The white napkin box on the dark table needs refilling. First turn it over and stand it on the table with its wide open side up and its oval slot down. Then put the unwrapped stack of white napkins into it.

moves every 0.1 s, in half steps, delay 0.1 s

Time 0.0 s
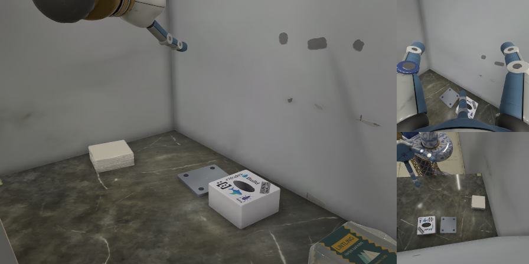C521 R487504423545507589583534456142t500418647i571541647m429541647e397450348

hold
R506518500493500498500
R516544502483502497500
R527572502473504495500
R532592502465504495500
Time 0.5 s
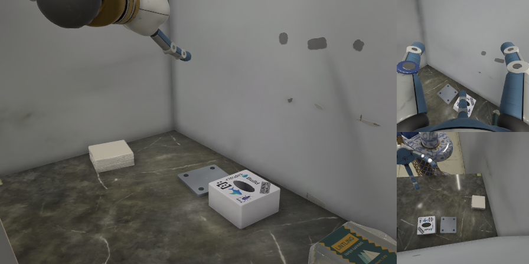C521 R490510423546513588583529452142t500418647i571541647m429541647e399450349

R534604501461504494500
R535608502458504493500
R535608502458504493500
R537610504458504493500
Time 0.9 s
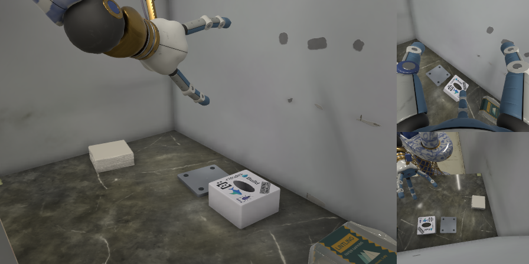C521 R497532423549535580583510445142t500418647i571541647m429541647e410454352

R537608504458506493500
R535608505458506493500
R534608504458506493500e547538549
R535608502459506492500
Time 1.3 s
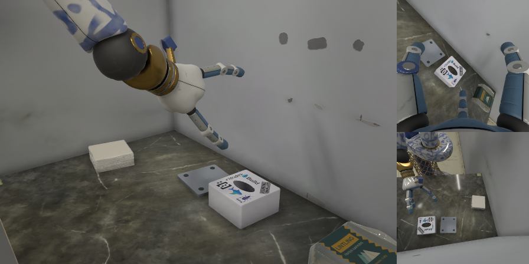C521 R505556424553554565581489443142t500418647i571541647m429541647e421460359

R534600504462504492500
R530590505465504495500
R525572503470504495500
R521556502477504494500
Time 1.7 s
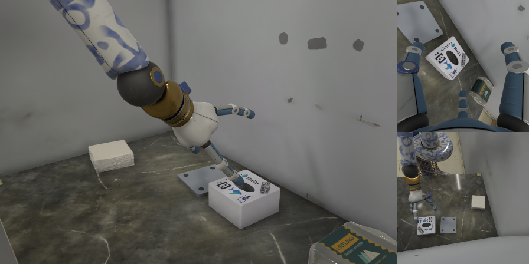C521 R512577424557567547579470446142t500418647i571541647m429541647e429470373

R514536503486504497500
hold
R501500499499502499500
hold
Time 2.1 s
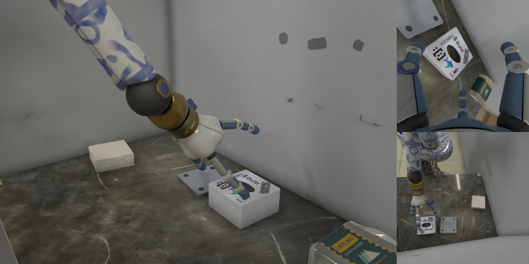C521 R514584424559570540578465448142t500418647i571541647m429541647e430476382

hold
R501502501
R504520507t500503501i496498502m504498502
R508538514t500507502i491495503m509495503e509534533
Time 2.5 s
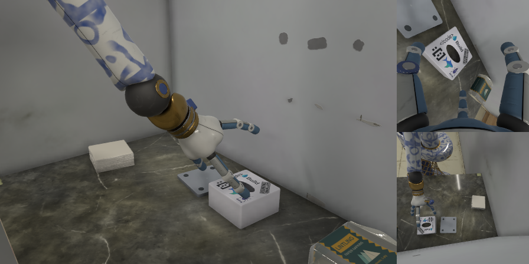C521 R514584424560569540577464448142t500418647i571541647m429541647e429476383

R512548519500498500500t500501500i500500499m500500499e512542538
R512548519t500498499i503502498m497502498
R511544514i505503498m495503498
R508536514
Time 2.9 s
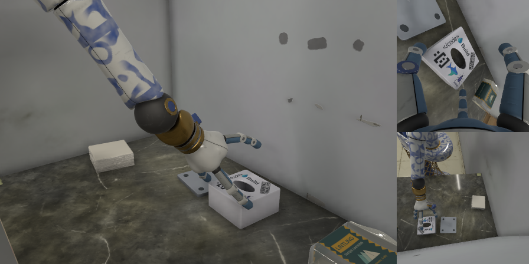C521 R517594428559570541578464449142t500420647i569540647m431540647e432484390

R504520510
R503506503
hold
Rt500503500i497498500m503498500
Rt500509500i493496500m507496500
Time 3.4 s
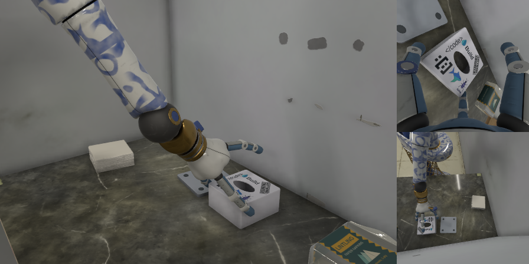C521 R517598430559570541578464449142t500419647i570541647m430541647e434489393

Rt500512500i490494500m510494500
Rt500510500i490494500m510494500
Rt500499500i490494500m499500500
Rt500498501i499500500m503497501
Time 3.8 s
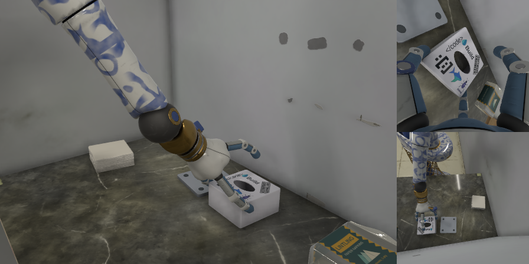C521 R517598430559570541578464449126t500428646i559534647m437538646e434489393

Rt500503502i497498502m509493503
Rt500509502i492495502m515491503
Rt500512503i489494502m514490503
Rt500514502i490494500m514488502
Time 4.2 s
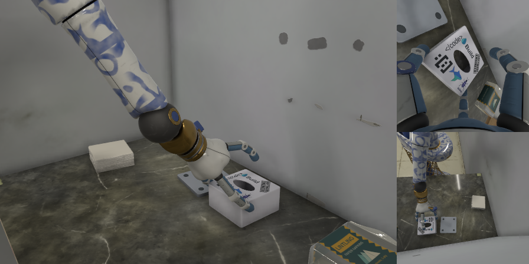C521 R517598430559570541578464449120t500426647i552530649m440538647e434489393

Rm512486501
Rt500511501m512485501
Rm512483502
hold
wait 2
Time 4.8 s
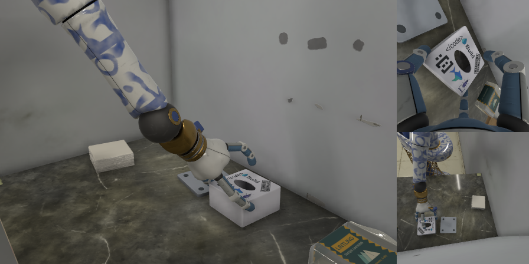C521 R517598430559570541578464449113t500428647i545526648m440539646e434489393

R496478501495494513500m512483502
R491460503488488525500
R492454497485482522500
R493460498486478514500
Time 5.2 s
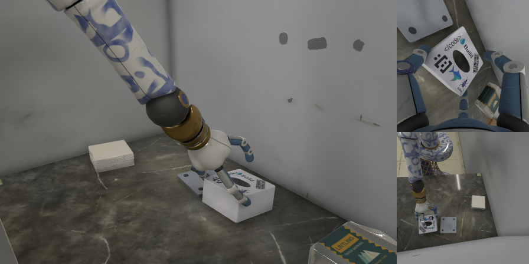C521 R516594430549578540584470454113t500428647i544525648m440537647e438484382

R490466501487478512500e562524357
R484468501486476514500t501511502m512484502
R470474504480466519500
R460476505473458521500
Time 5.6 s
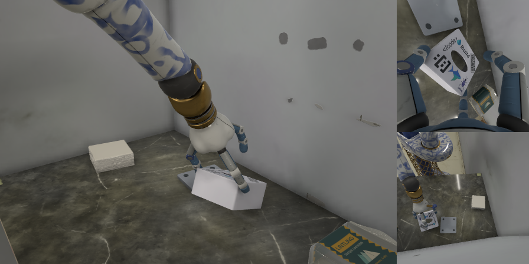C521 R512588430535586537593474472113t500428647i544525648m440537647e449486354

R453478506468454522500
R449484510466452519500t501511502m511483502
R447488512467452518500
R446490510466454516500
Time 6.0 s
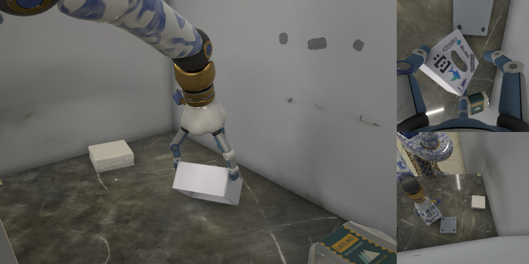C521 R502584430512596523599485509114t500428647i544525648m439537647e454493350

R442494509463454511500
R438500510462454506500
R433504508463454502500
R431506508462454498500
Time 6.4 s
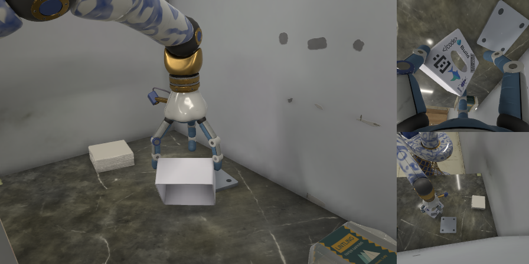C521 R490583431502600500590498543114t500428647i544525648m438536647e454495360

R429506507462454498500
R429506507463454496500
R429512504462456492500
R428516503462456486500t501511502
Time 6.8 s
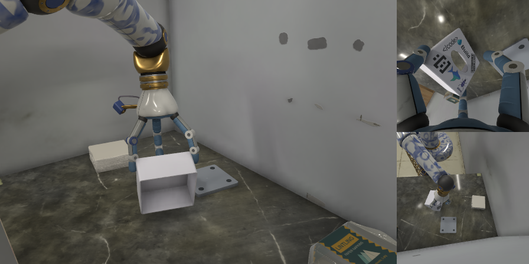C521 R475585432509597475571511569114t500428647i544525648m438536647e450494372

R428520503461458482500t501511502
R429522498464460479500t501511502
R434526497466464479500t501512502
R442528497469470482500t501511502
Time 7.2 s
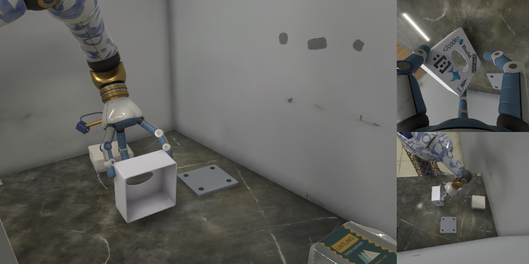C521 R461589431532585457550524583114t500427647i544525648m438536647e442494387

R458532499475478482500t501512502
R470532501481484485500t501512502
R484520498490492493500t501512502
Rt501512502
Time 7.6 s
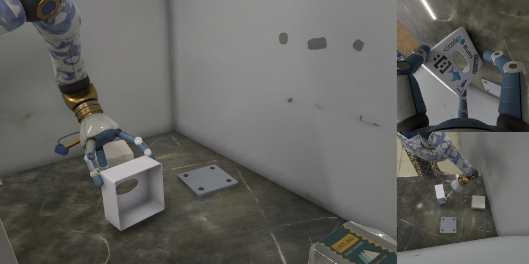C521 R453596431548572450540533585114t500427647i544525648m438536646e435499398

R500498497500500500500t501512502m512484502
R500498500t501512502
R500500500t502512502
R500506500t502512502
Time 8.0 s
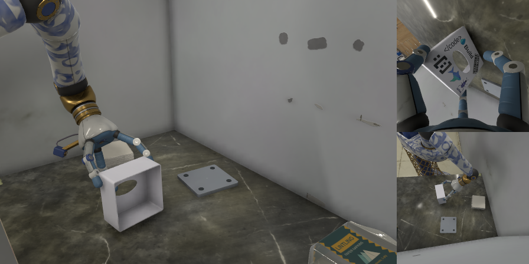C521 R453596430548572450540533585114t500427647i544525648m438537646e435499399

R500510500t502512502
R500512500t502512502
R500510500t502512502m512483502
R500510500t502512502
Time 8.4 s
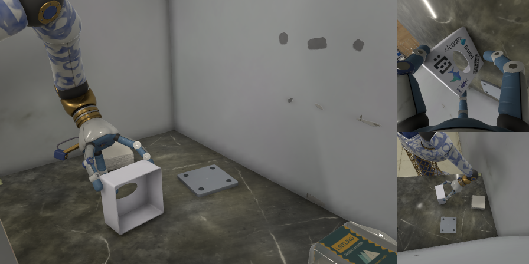C521 R453598430548572450540533585115t500427647i544525648m438537646e435500400

R500510500t502512502
R500512500t502512502
R500498500t502512502m513485502
Rt502512502
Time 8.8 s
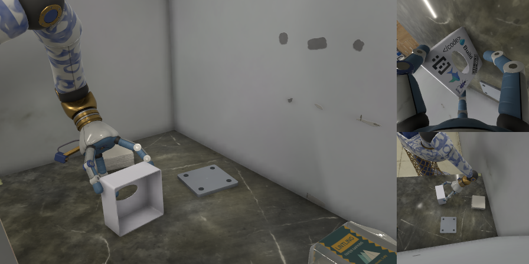C521 R453599430548572449540533585115t500427646i544525648m436535646e435502401

Rt502512502
Rt502512502
Rt502512502
Rt502512502
Rt501508502m509491502
Rt500502501m502498501
Rt500499500i501500500m499500500
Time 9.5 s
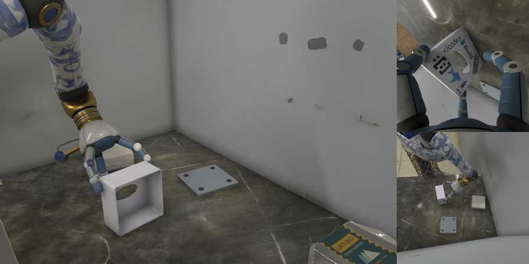C521 R453599430548572450540533585115t500427646i544525648m437536646e435501400

Rt500498500i502501500m498500500
Rt500498500i503502500m498500500
Rt500498500i503502500m498501500
Rt500495499i509505499m494503500
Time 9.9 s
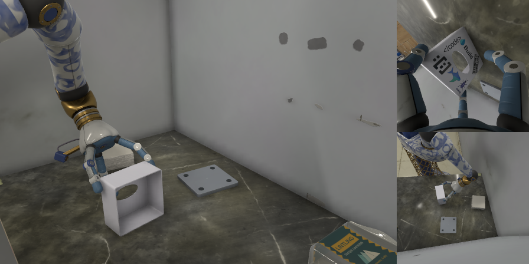C521 R453599430548572450540533585120t500424646i546527648m435538646e435501400

Rt500493499i518511499m494503500
Rt500496500i519511499
Rt500501501m499500501
Rm501499501
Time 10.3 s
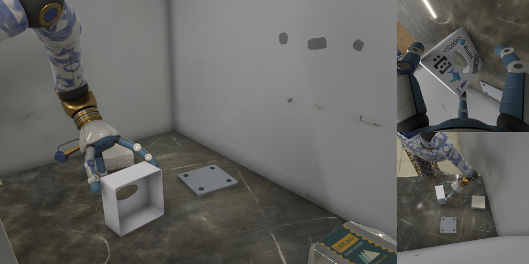C521 R453599430548572450540533585142t500418646i565537648m429541646e435501400

Rt500503500i502501499m503498500
Rm503498500
Rt500501500m502499500
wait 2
R503472494510500510500t500496500i503502500m497502500
R507446487521500519500
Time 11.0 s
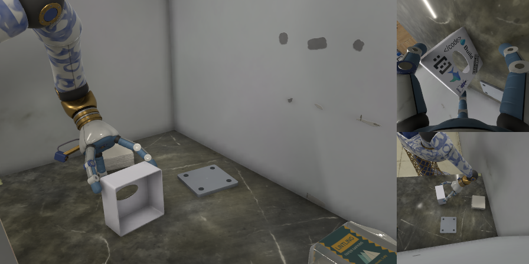C521 R453599430547572450540533586141t500421646i568539647m432539646e435501400

R513442479532512522500
R517458478536524521500
R520472481538534519500
R520478481536538518500
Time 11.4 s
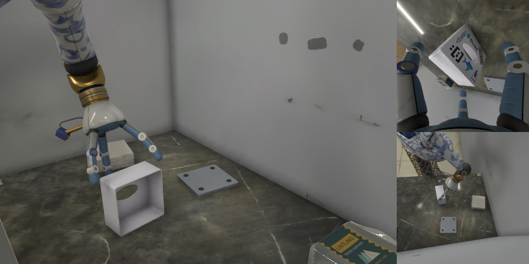C521 R455589427531588465546519587142t500418646i571541647m429541646e440488384

R517482481536540515500
R519484479536540515500
R519486479536540518500
R519490479534540521500
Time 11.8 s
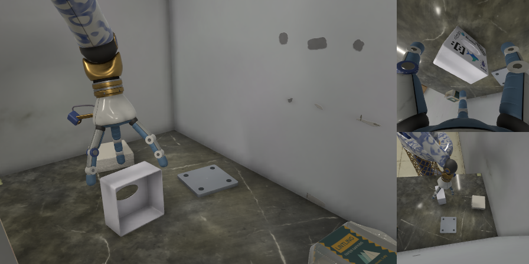C521 R459585424513598483568503573142t500418646i571541647m429541646e443481367

R520498481529540525500
R520506478526538527500
R520508478526538530500
R520510478525538532500
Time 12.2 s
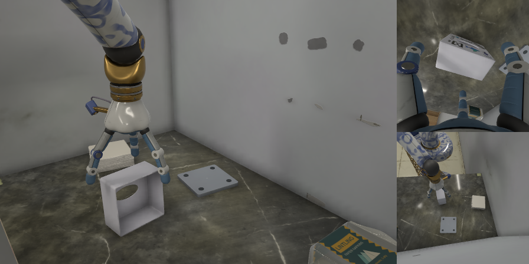C521 R462585420493600503586504552142t500418646i571541647m429541646e447482351

R522512479526536533500
R520518478526534533500
R517530481528524532500e531582420
R513544485526514530500e534610420
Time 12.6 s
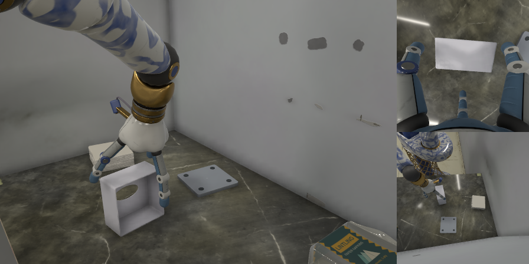C521 R466588416474593526594518530142t500418646i571541647m429541646e453492334

R510546487524506525500e528610437
R507540490519502517500e517592454
R504524496513500510500
hold
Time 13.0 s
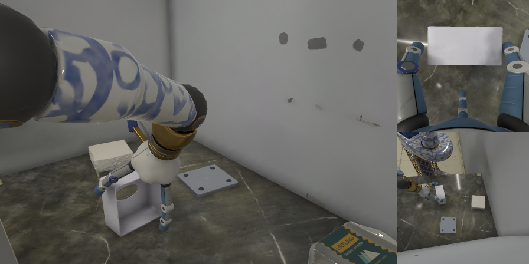C521 R468596414461582541591528530142t500418646i571541647m429541646e458513321

hold
hold
Rt500506500i495497500m505497500
Rt500512500i490494500m510494500
Rt500512500i490494500m510494500
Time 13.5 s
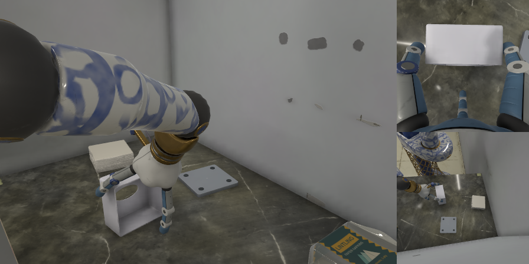C521 R468596414460582542591528531142t500419647i570540647m430540647e459515320

Rt500510500i490494500m510494500
Rt500496500i502500500m510494500
Rt500499502i495495502m503499501
Rt500505503i490491503m505497502
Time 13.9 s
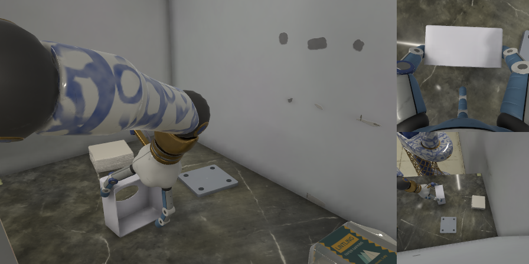C521 R468596414460582542591528531125t500427646i563538646m444532647e459515320

Rt500512503i485490503m508495502
hold
R500500500i487489503
hold
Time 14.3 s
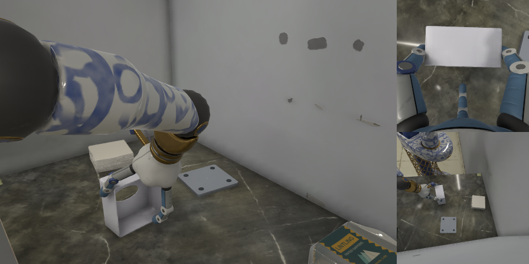C521 R468596414460582542591528531118t500427647i562538647m451528649e459515320

Rt500508502i487487503
R500500500
hold
R494492506492500494500
R487480515482500484500i488486503
R475470526471500473500
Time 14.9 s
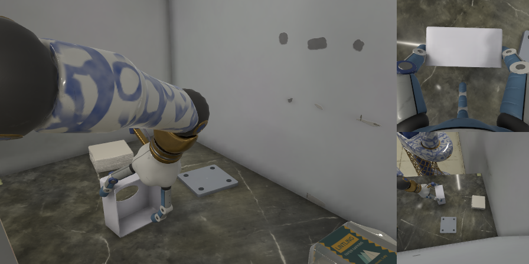C521 R468596414461583540591528530117t500427648i561539647m453527649e458513321

R468466533464500465500i489485502
R464470540458498462500
R461478543457498461500t499509502i490484502
R459486544456500459500
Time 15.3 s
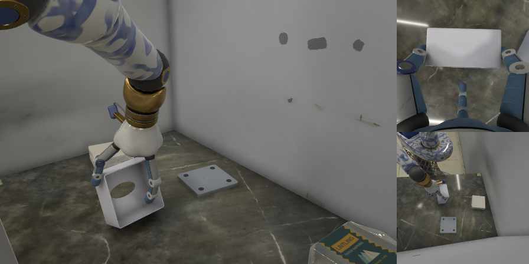C521 R462590420482597518596513525117t500426648i560539647m453527649e454492339

R461492543457500458500
R461498546457500458500
R461506546457500458500
R461512543457500458500
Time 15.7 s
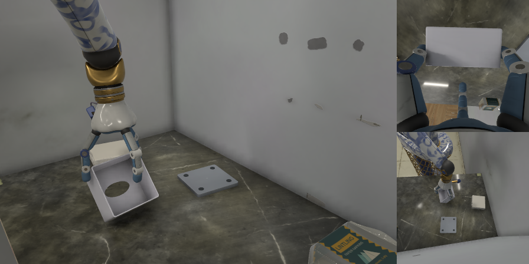C521 R455589428511598487597492525117t500426648i561538647m453527649e443482369

R460520542456500459500
R462526539457500461500
R467534535460500464500t499509501i489484502
R473534526465498467500t499509501
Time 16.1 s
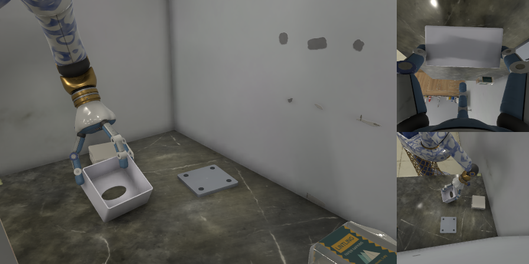C521 R447592437538582458592473530117t500426648i562538647m453527649e431492398

R478530521471498473500t499509502i489484502
R484528515478500480500
R490530510483500486500
R494526506490500490500t499509502
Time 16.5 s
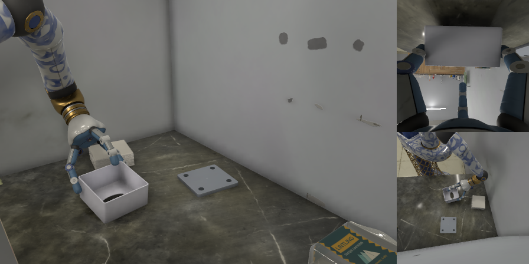C521 R443598441552563442585463537118t500426647i563536647m453527649e421507414

R496514501t499509502
R499504499499498499500t499509502
Rt499509502i489485502
Rt499509502
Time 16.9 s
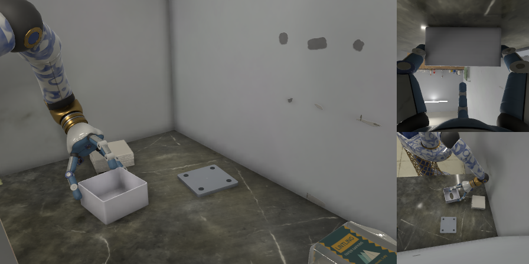C521 R442601442555557440583461539118t500426647i562536647m453527649e418513417

Rt499505501i494493501
Rt500501500i499500500
Rt500499500i501500500m499501500
Rt500498500i501500500m498501500
Rt500498500i502500500m497502500
Rt500498500i502500501m497502500
Rt500495500i507503501m487508500
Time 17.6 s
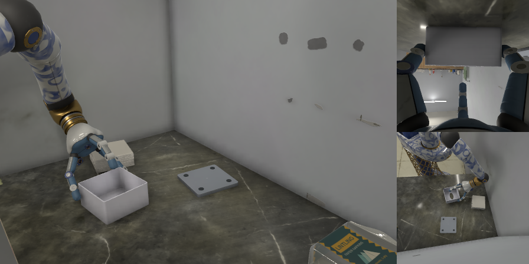C521 R442601441556557440583461539123t500423646i564539646m452528649e418513417

Rt500497500m484509498
Rt500501500i502501500m486508498
Ri498498500
R497482506506506500500t500498500i500499500m492504499
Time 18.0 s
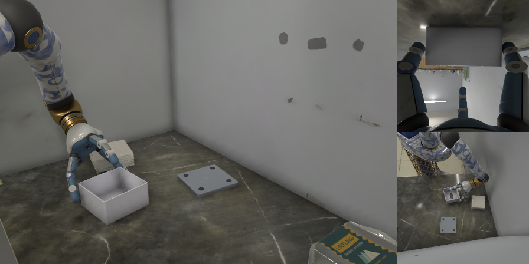C521 R442601441556557440583461539141t500420646i571541647m437536648e418513417

R491452511513516502500
R488436522521528502500
R489442538530538502500
R490460551534542501500
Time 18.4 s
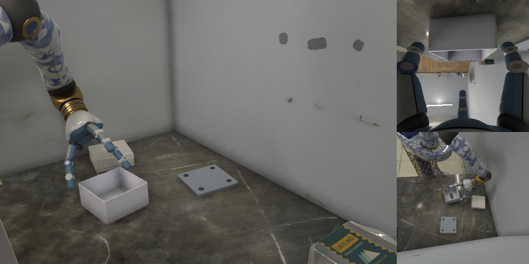C521 R441593444549563439587458527142t500418646i571541647m429540647e419507415

R493474556537544501500
R496482556537546501500
R496484556535546502500m500501500
R496484556535544502500
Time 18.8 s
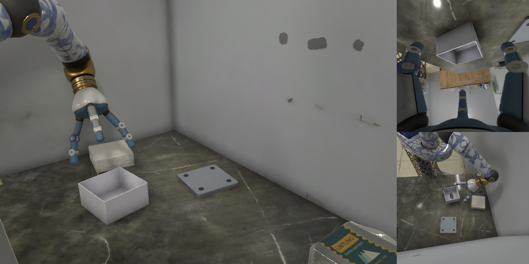C521 R439588454532577444590457492142t500417646i571541647m429540647e419507415

R495486555537542501500
R495490558538544502500
R494500561538544502500
R493516565538544502500
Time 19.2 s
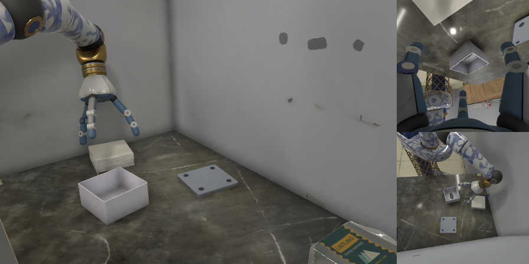C521 R437585468513591461580467449142t500417646i571541647m429541647e421507414

R491528569537544501500
R492532566535542502500
R492534563534538501500
R495528552528532501500
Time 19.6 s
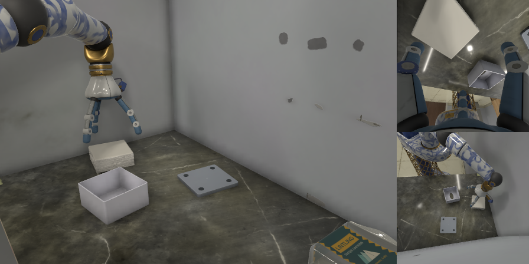C521 R435590483502598483558485420142t500417646i571541647m429541647e422510414

R493524542523526500500
R497516528516516502500
R498508513508508500500
hold
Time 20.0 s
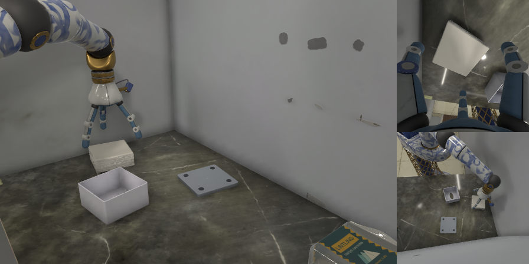C521 R434594492499600498542499409142t500417646i571541647m429541647e423512414

hold
hold
R499526501500498500500t500506501i496498500m505497500
R499554501
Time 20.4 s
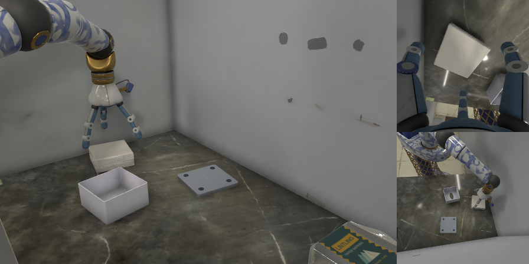C521 R434595493500600500541500409142t500417646i571541647m429541647e423512414

R497566503500496500500t500505500
R496556501t500501500i499500500
R497534500t500504501i494497502m505497502
R500512500501500499500t500499500i500501500m499500500
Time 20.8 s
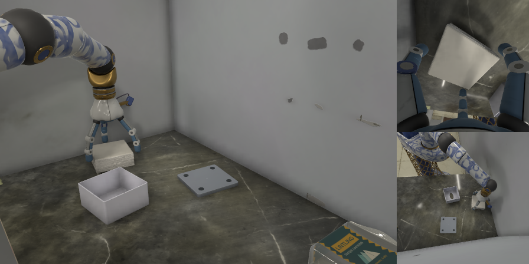C521 R433606493500600500543500410137t500424647i567538647m434538647e423519416

Rt500502500i496498501m504497501
Rt500500499i501501499m499501499
Rt500506499i496498499m504498499
Rt500510500i493496499m507496499
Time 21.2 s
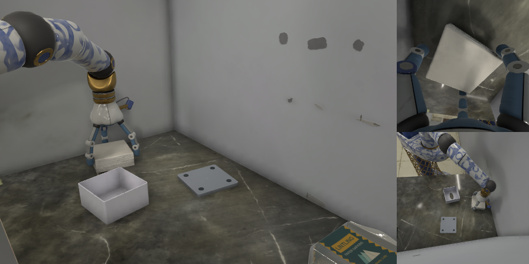C521 R433608493500600500543500410131t500426647i564537648m437536648e423520416

Rt500510500i492495499m508495499
Rt500508499i492495499m509495499
Rt500506500i496498500m504498500
Rt500503500i498500500m502500500
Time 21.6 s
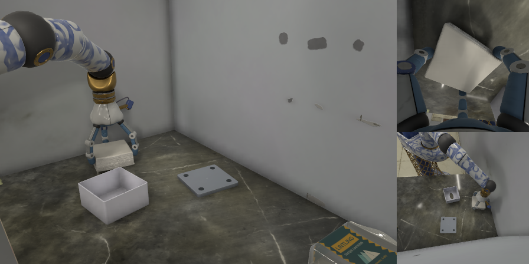C521 R433608493500600500543500410116t500435647i559533646m442533646e423519416

Rt500499501i492496501m508496501
Rt500502501i488494501m512494501
Rt500503501
Rt500505500i489494501m511494501
R500498500i489495501m511495501
hold
hold
Rt500505501i488495501m512495501
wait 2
R503470494
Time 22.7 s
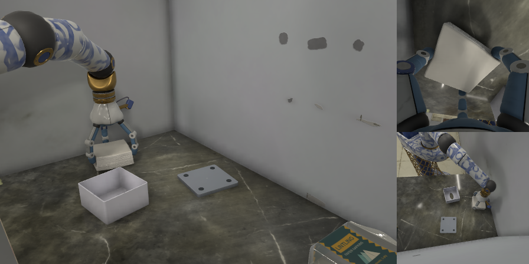C521 R433608493500600500543500410113t500435647i557531646m443531646e423519416

R505438485500496500500
R509416461500492500500
R515414438500488500500
R523432414499484501500
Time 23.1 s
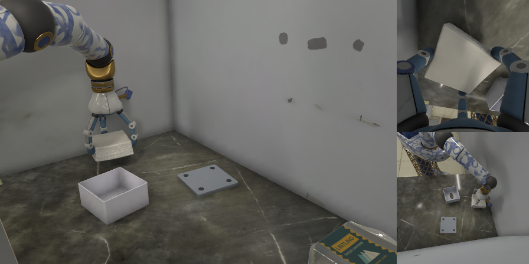C521 R434598490500600501545500411113t500435647i557531646m443531646e426510412

R526456397499482501500
R528478387499480501500
R529490383499480501500
R529498383497482503500
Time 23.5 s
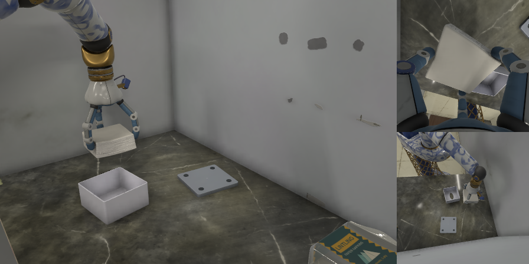C521 R439587470501600501556501417113t500435647i557531646m443531646e435491394

R528500385497482503500e516452418
R526502394499484501500e510458427
R522504410497486500500
R517514431497490500500
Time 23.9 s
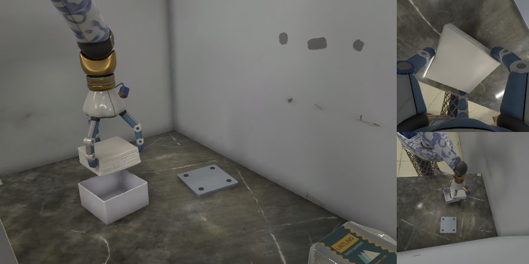C521 R445587446500600501566501425113t500435647i557531646m443531646e438481377

R511522451499492501500
R506516475
hold
hold
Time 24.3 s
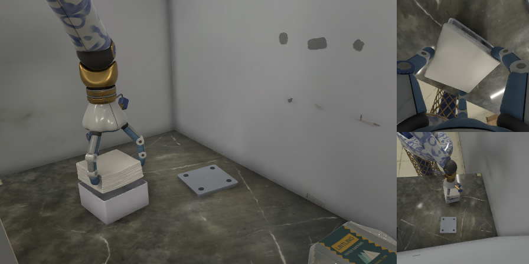C521 R448590435500600501571500429113t500435647i557531646m443531646e440479370

hold
R501500501
R501504501
R503506503
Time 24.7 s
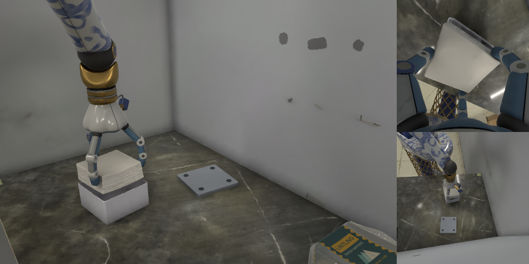C521 R448591435500600500571500429113t500435647i557531646m443531646e440479370

R503506503503500500500
R503506503
R500508500
R500510500
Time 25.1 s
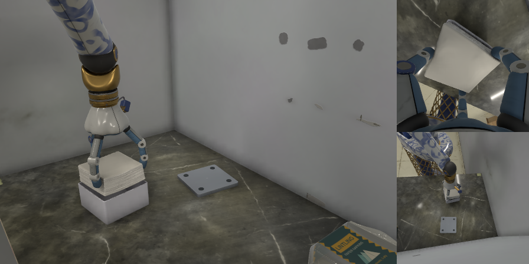C521 R448592436500600501571501429113t500435647i557531646m443531646e441480370

R500510500
R500510500
R500510500
R500510500
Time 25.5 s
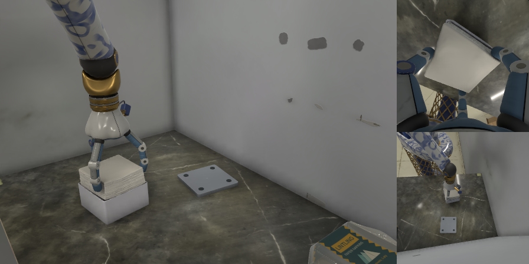C521 R448595436500600501571501429113t500435647i557531646m443531646e442481371

R500510500
R500510500
R500510500
R500510500
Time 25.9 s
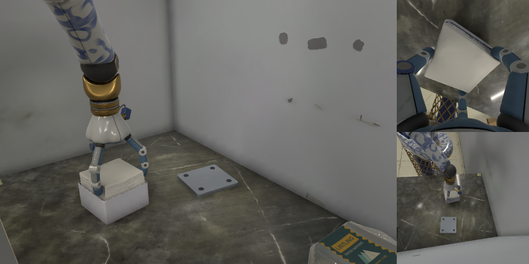C521 R448597436500600501570501429113t500435647i557531646m443531646e442483372

R500510500
R500506500
R500502500
hold
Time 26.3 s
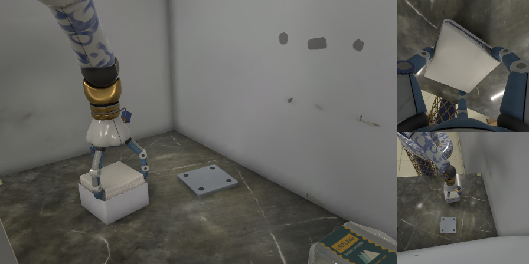C521 R448599436500600501571501429113t500435647i557531646m443531646e443484373

hold
Rt500504500i490496501m510496501
Rt500498501i497500502m503500502
Rt500492500i505504501m495505501
Rt500491499i507505500m493506500
Rt500493499i506505499m493506499
Rm496503499
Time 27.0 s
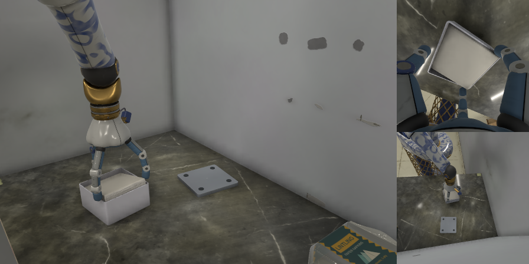C521 R448599436500600501571501429129t500427647i563536647m437536647e443484373

Ri501501500
hold
hold
Rm500499500
R500484500t500496500i504502500m496502500
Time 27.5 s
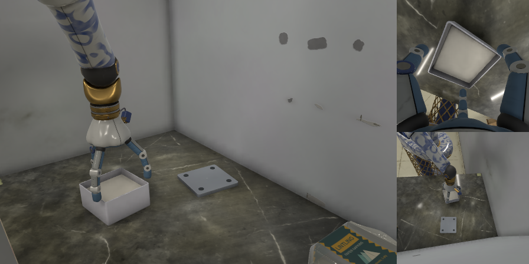C521 R448599436500600501571501429134t500425646i565537647m435538646e443484373

R500456500501500499500t500493500i506504500m494503500
R501428501509500495500i505503500
R504408507519500488500
R508402511526500481500
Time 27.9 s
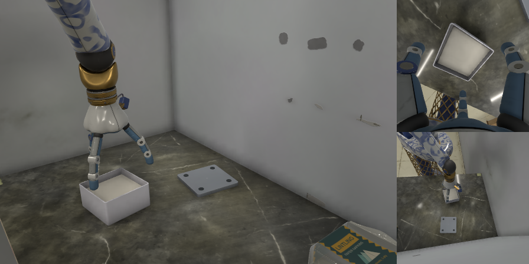C521 R449588437503600506571502429142t500418646i571541646m429541646e440478369

R508408511527500479500
R507424510524500482500
R507440507519500485500
R506460506513500490500
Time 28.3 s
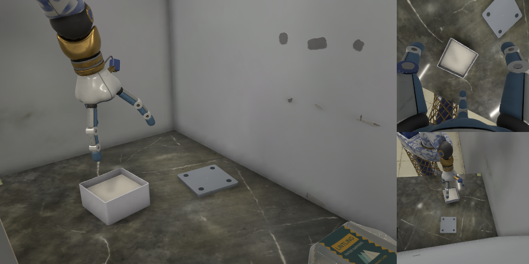C521 R451570439517596524571505430142t500418646i571541646m429541646e428464359

hold
R500496500501500499500
hold
hold
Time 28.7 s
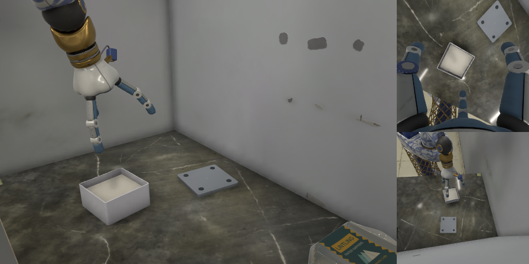C521 R451566440520594528571506430142t500418646i571541646m429541646e423461357

hold
hold
hold
hold
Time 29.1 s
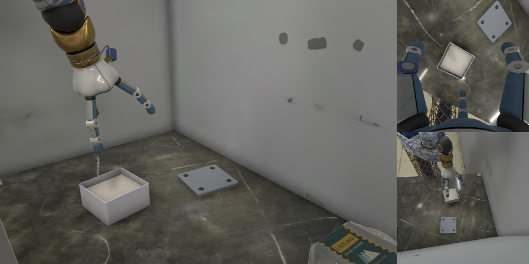C521 R451566440520594528571506430142t500418646i571541646m429541646e423461357

hold
hold
hold
hold
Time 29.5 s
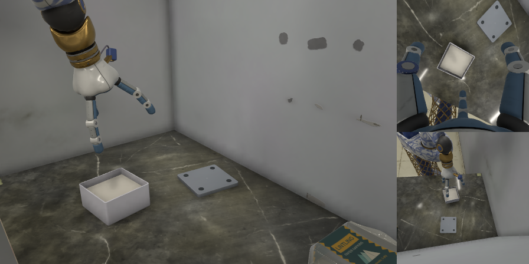C521 R451566440520594528571506430142t500418646i571541646m429541646e423461357

done
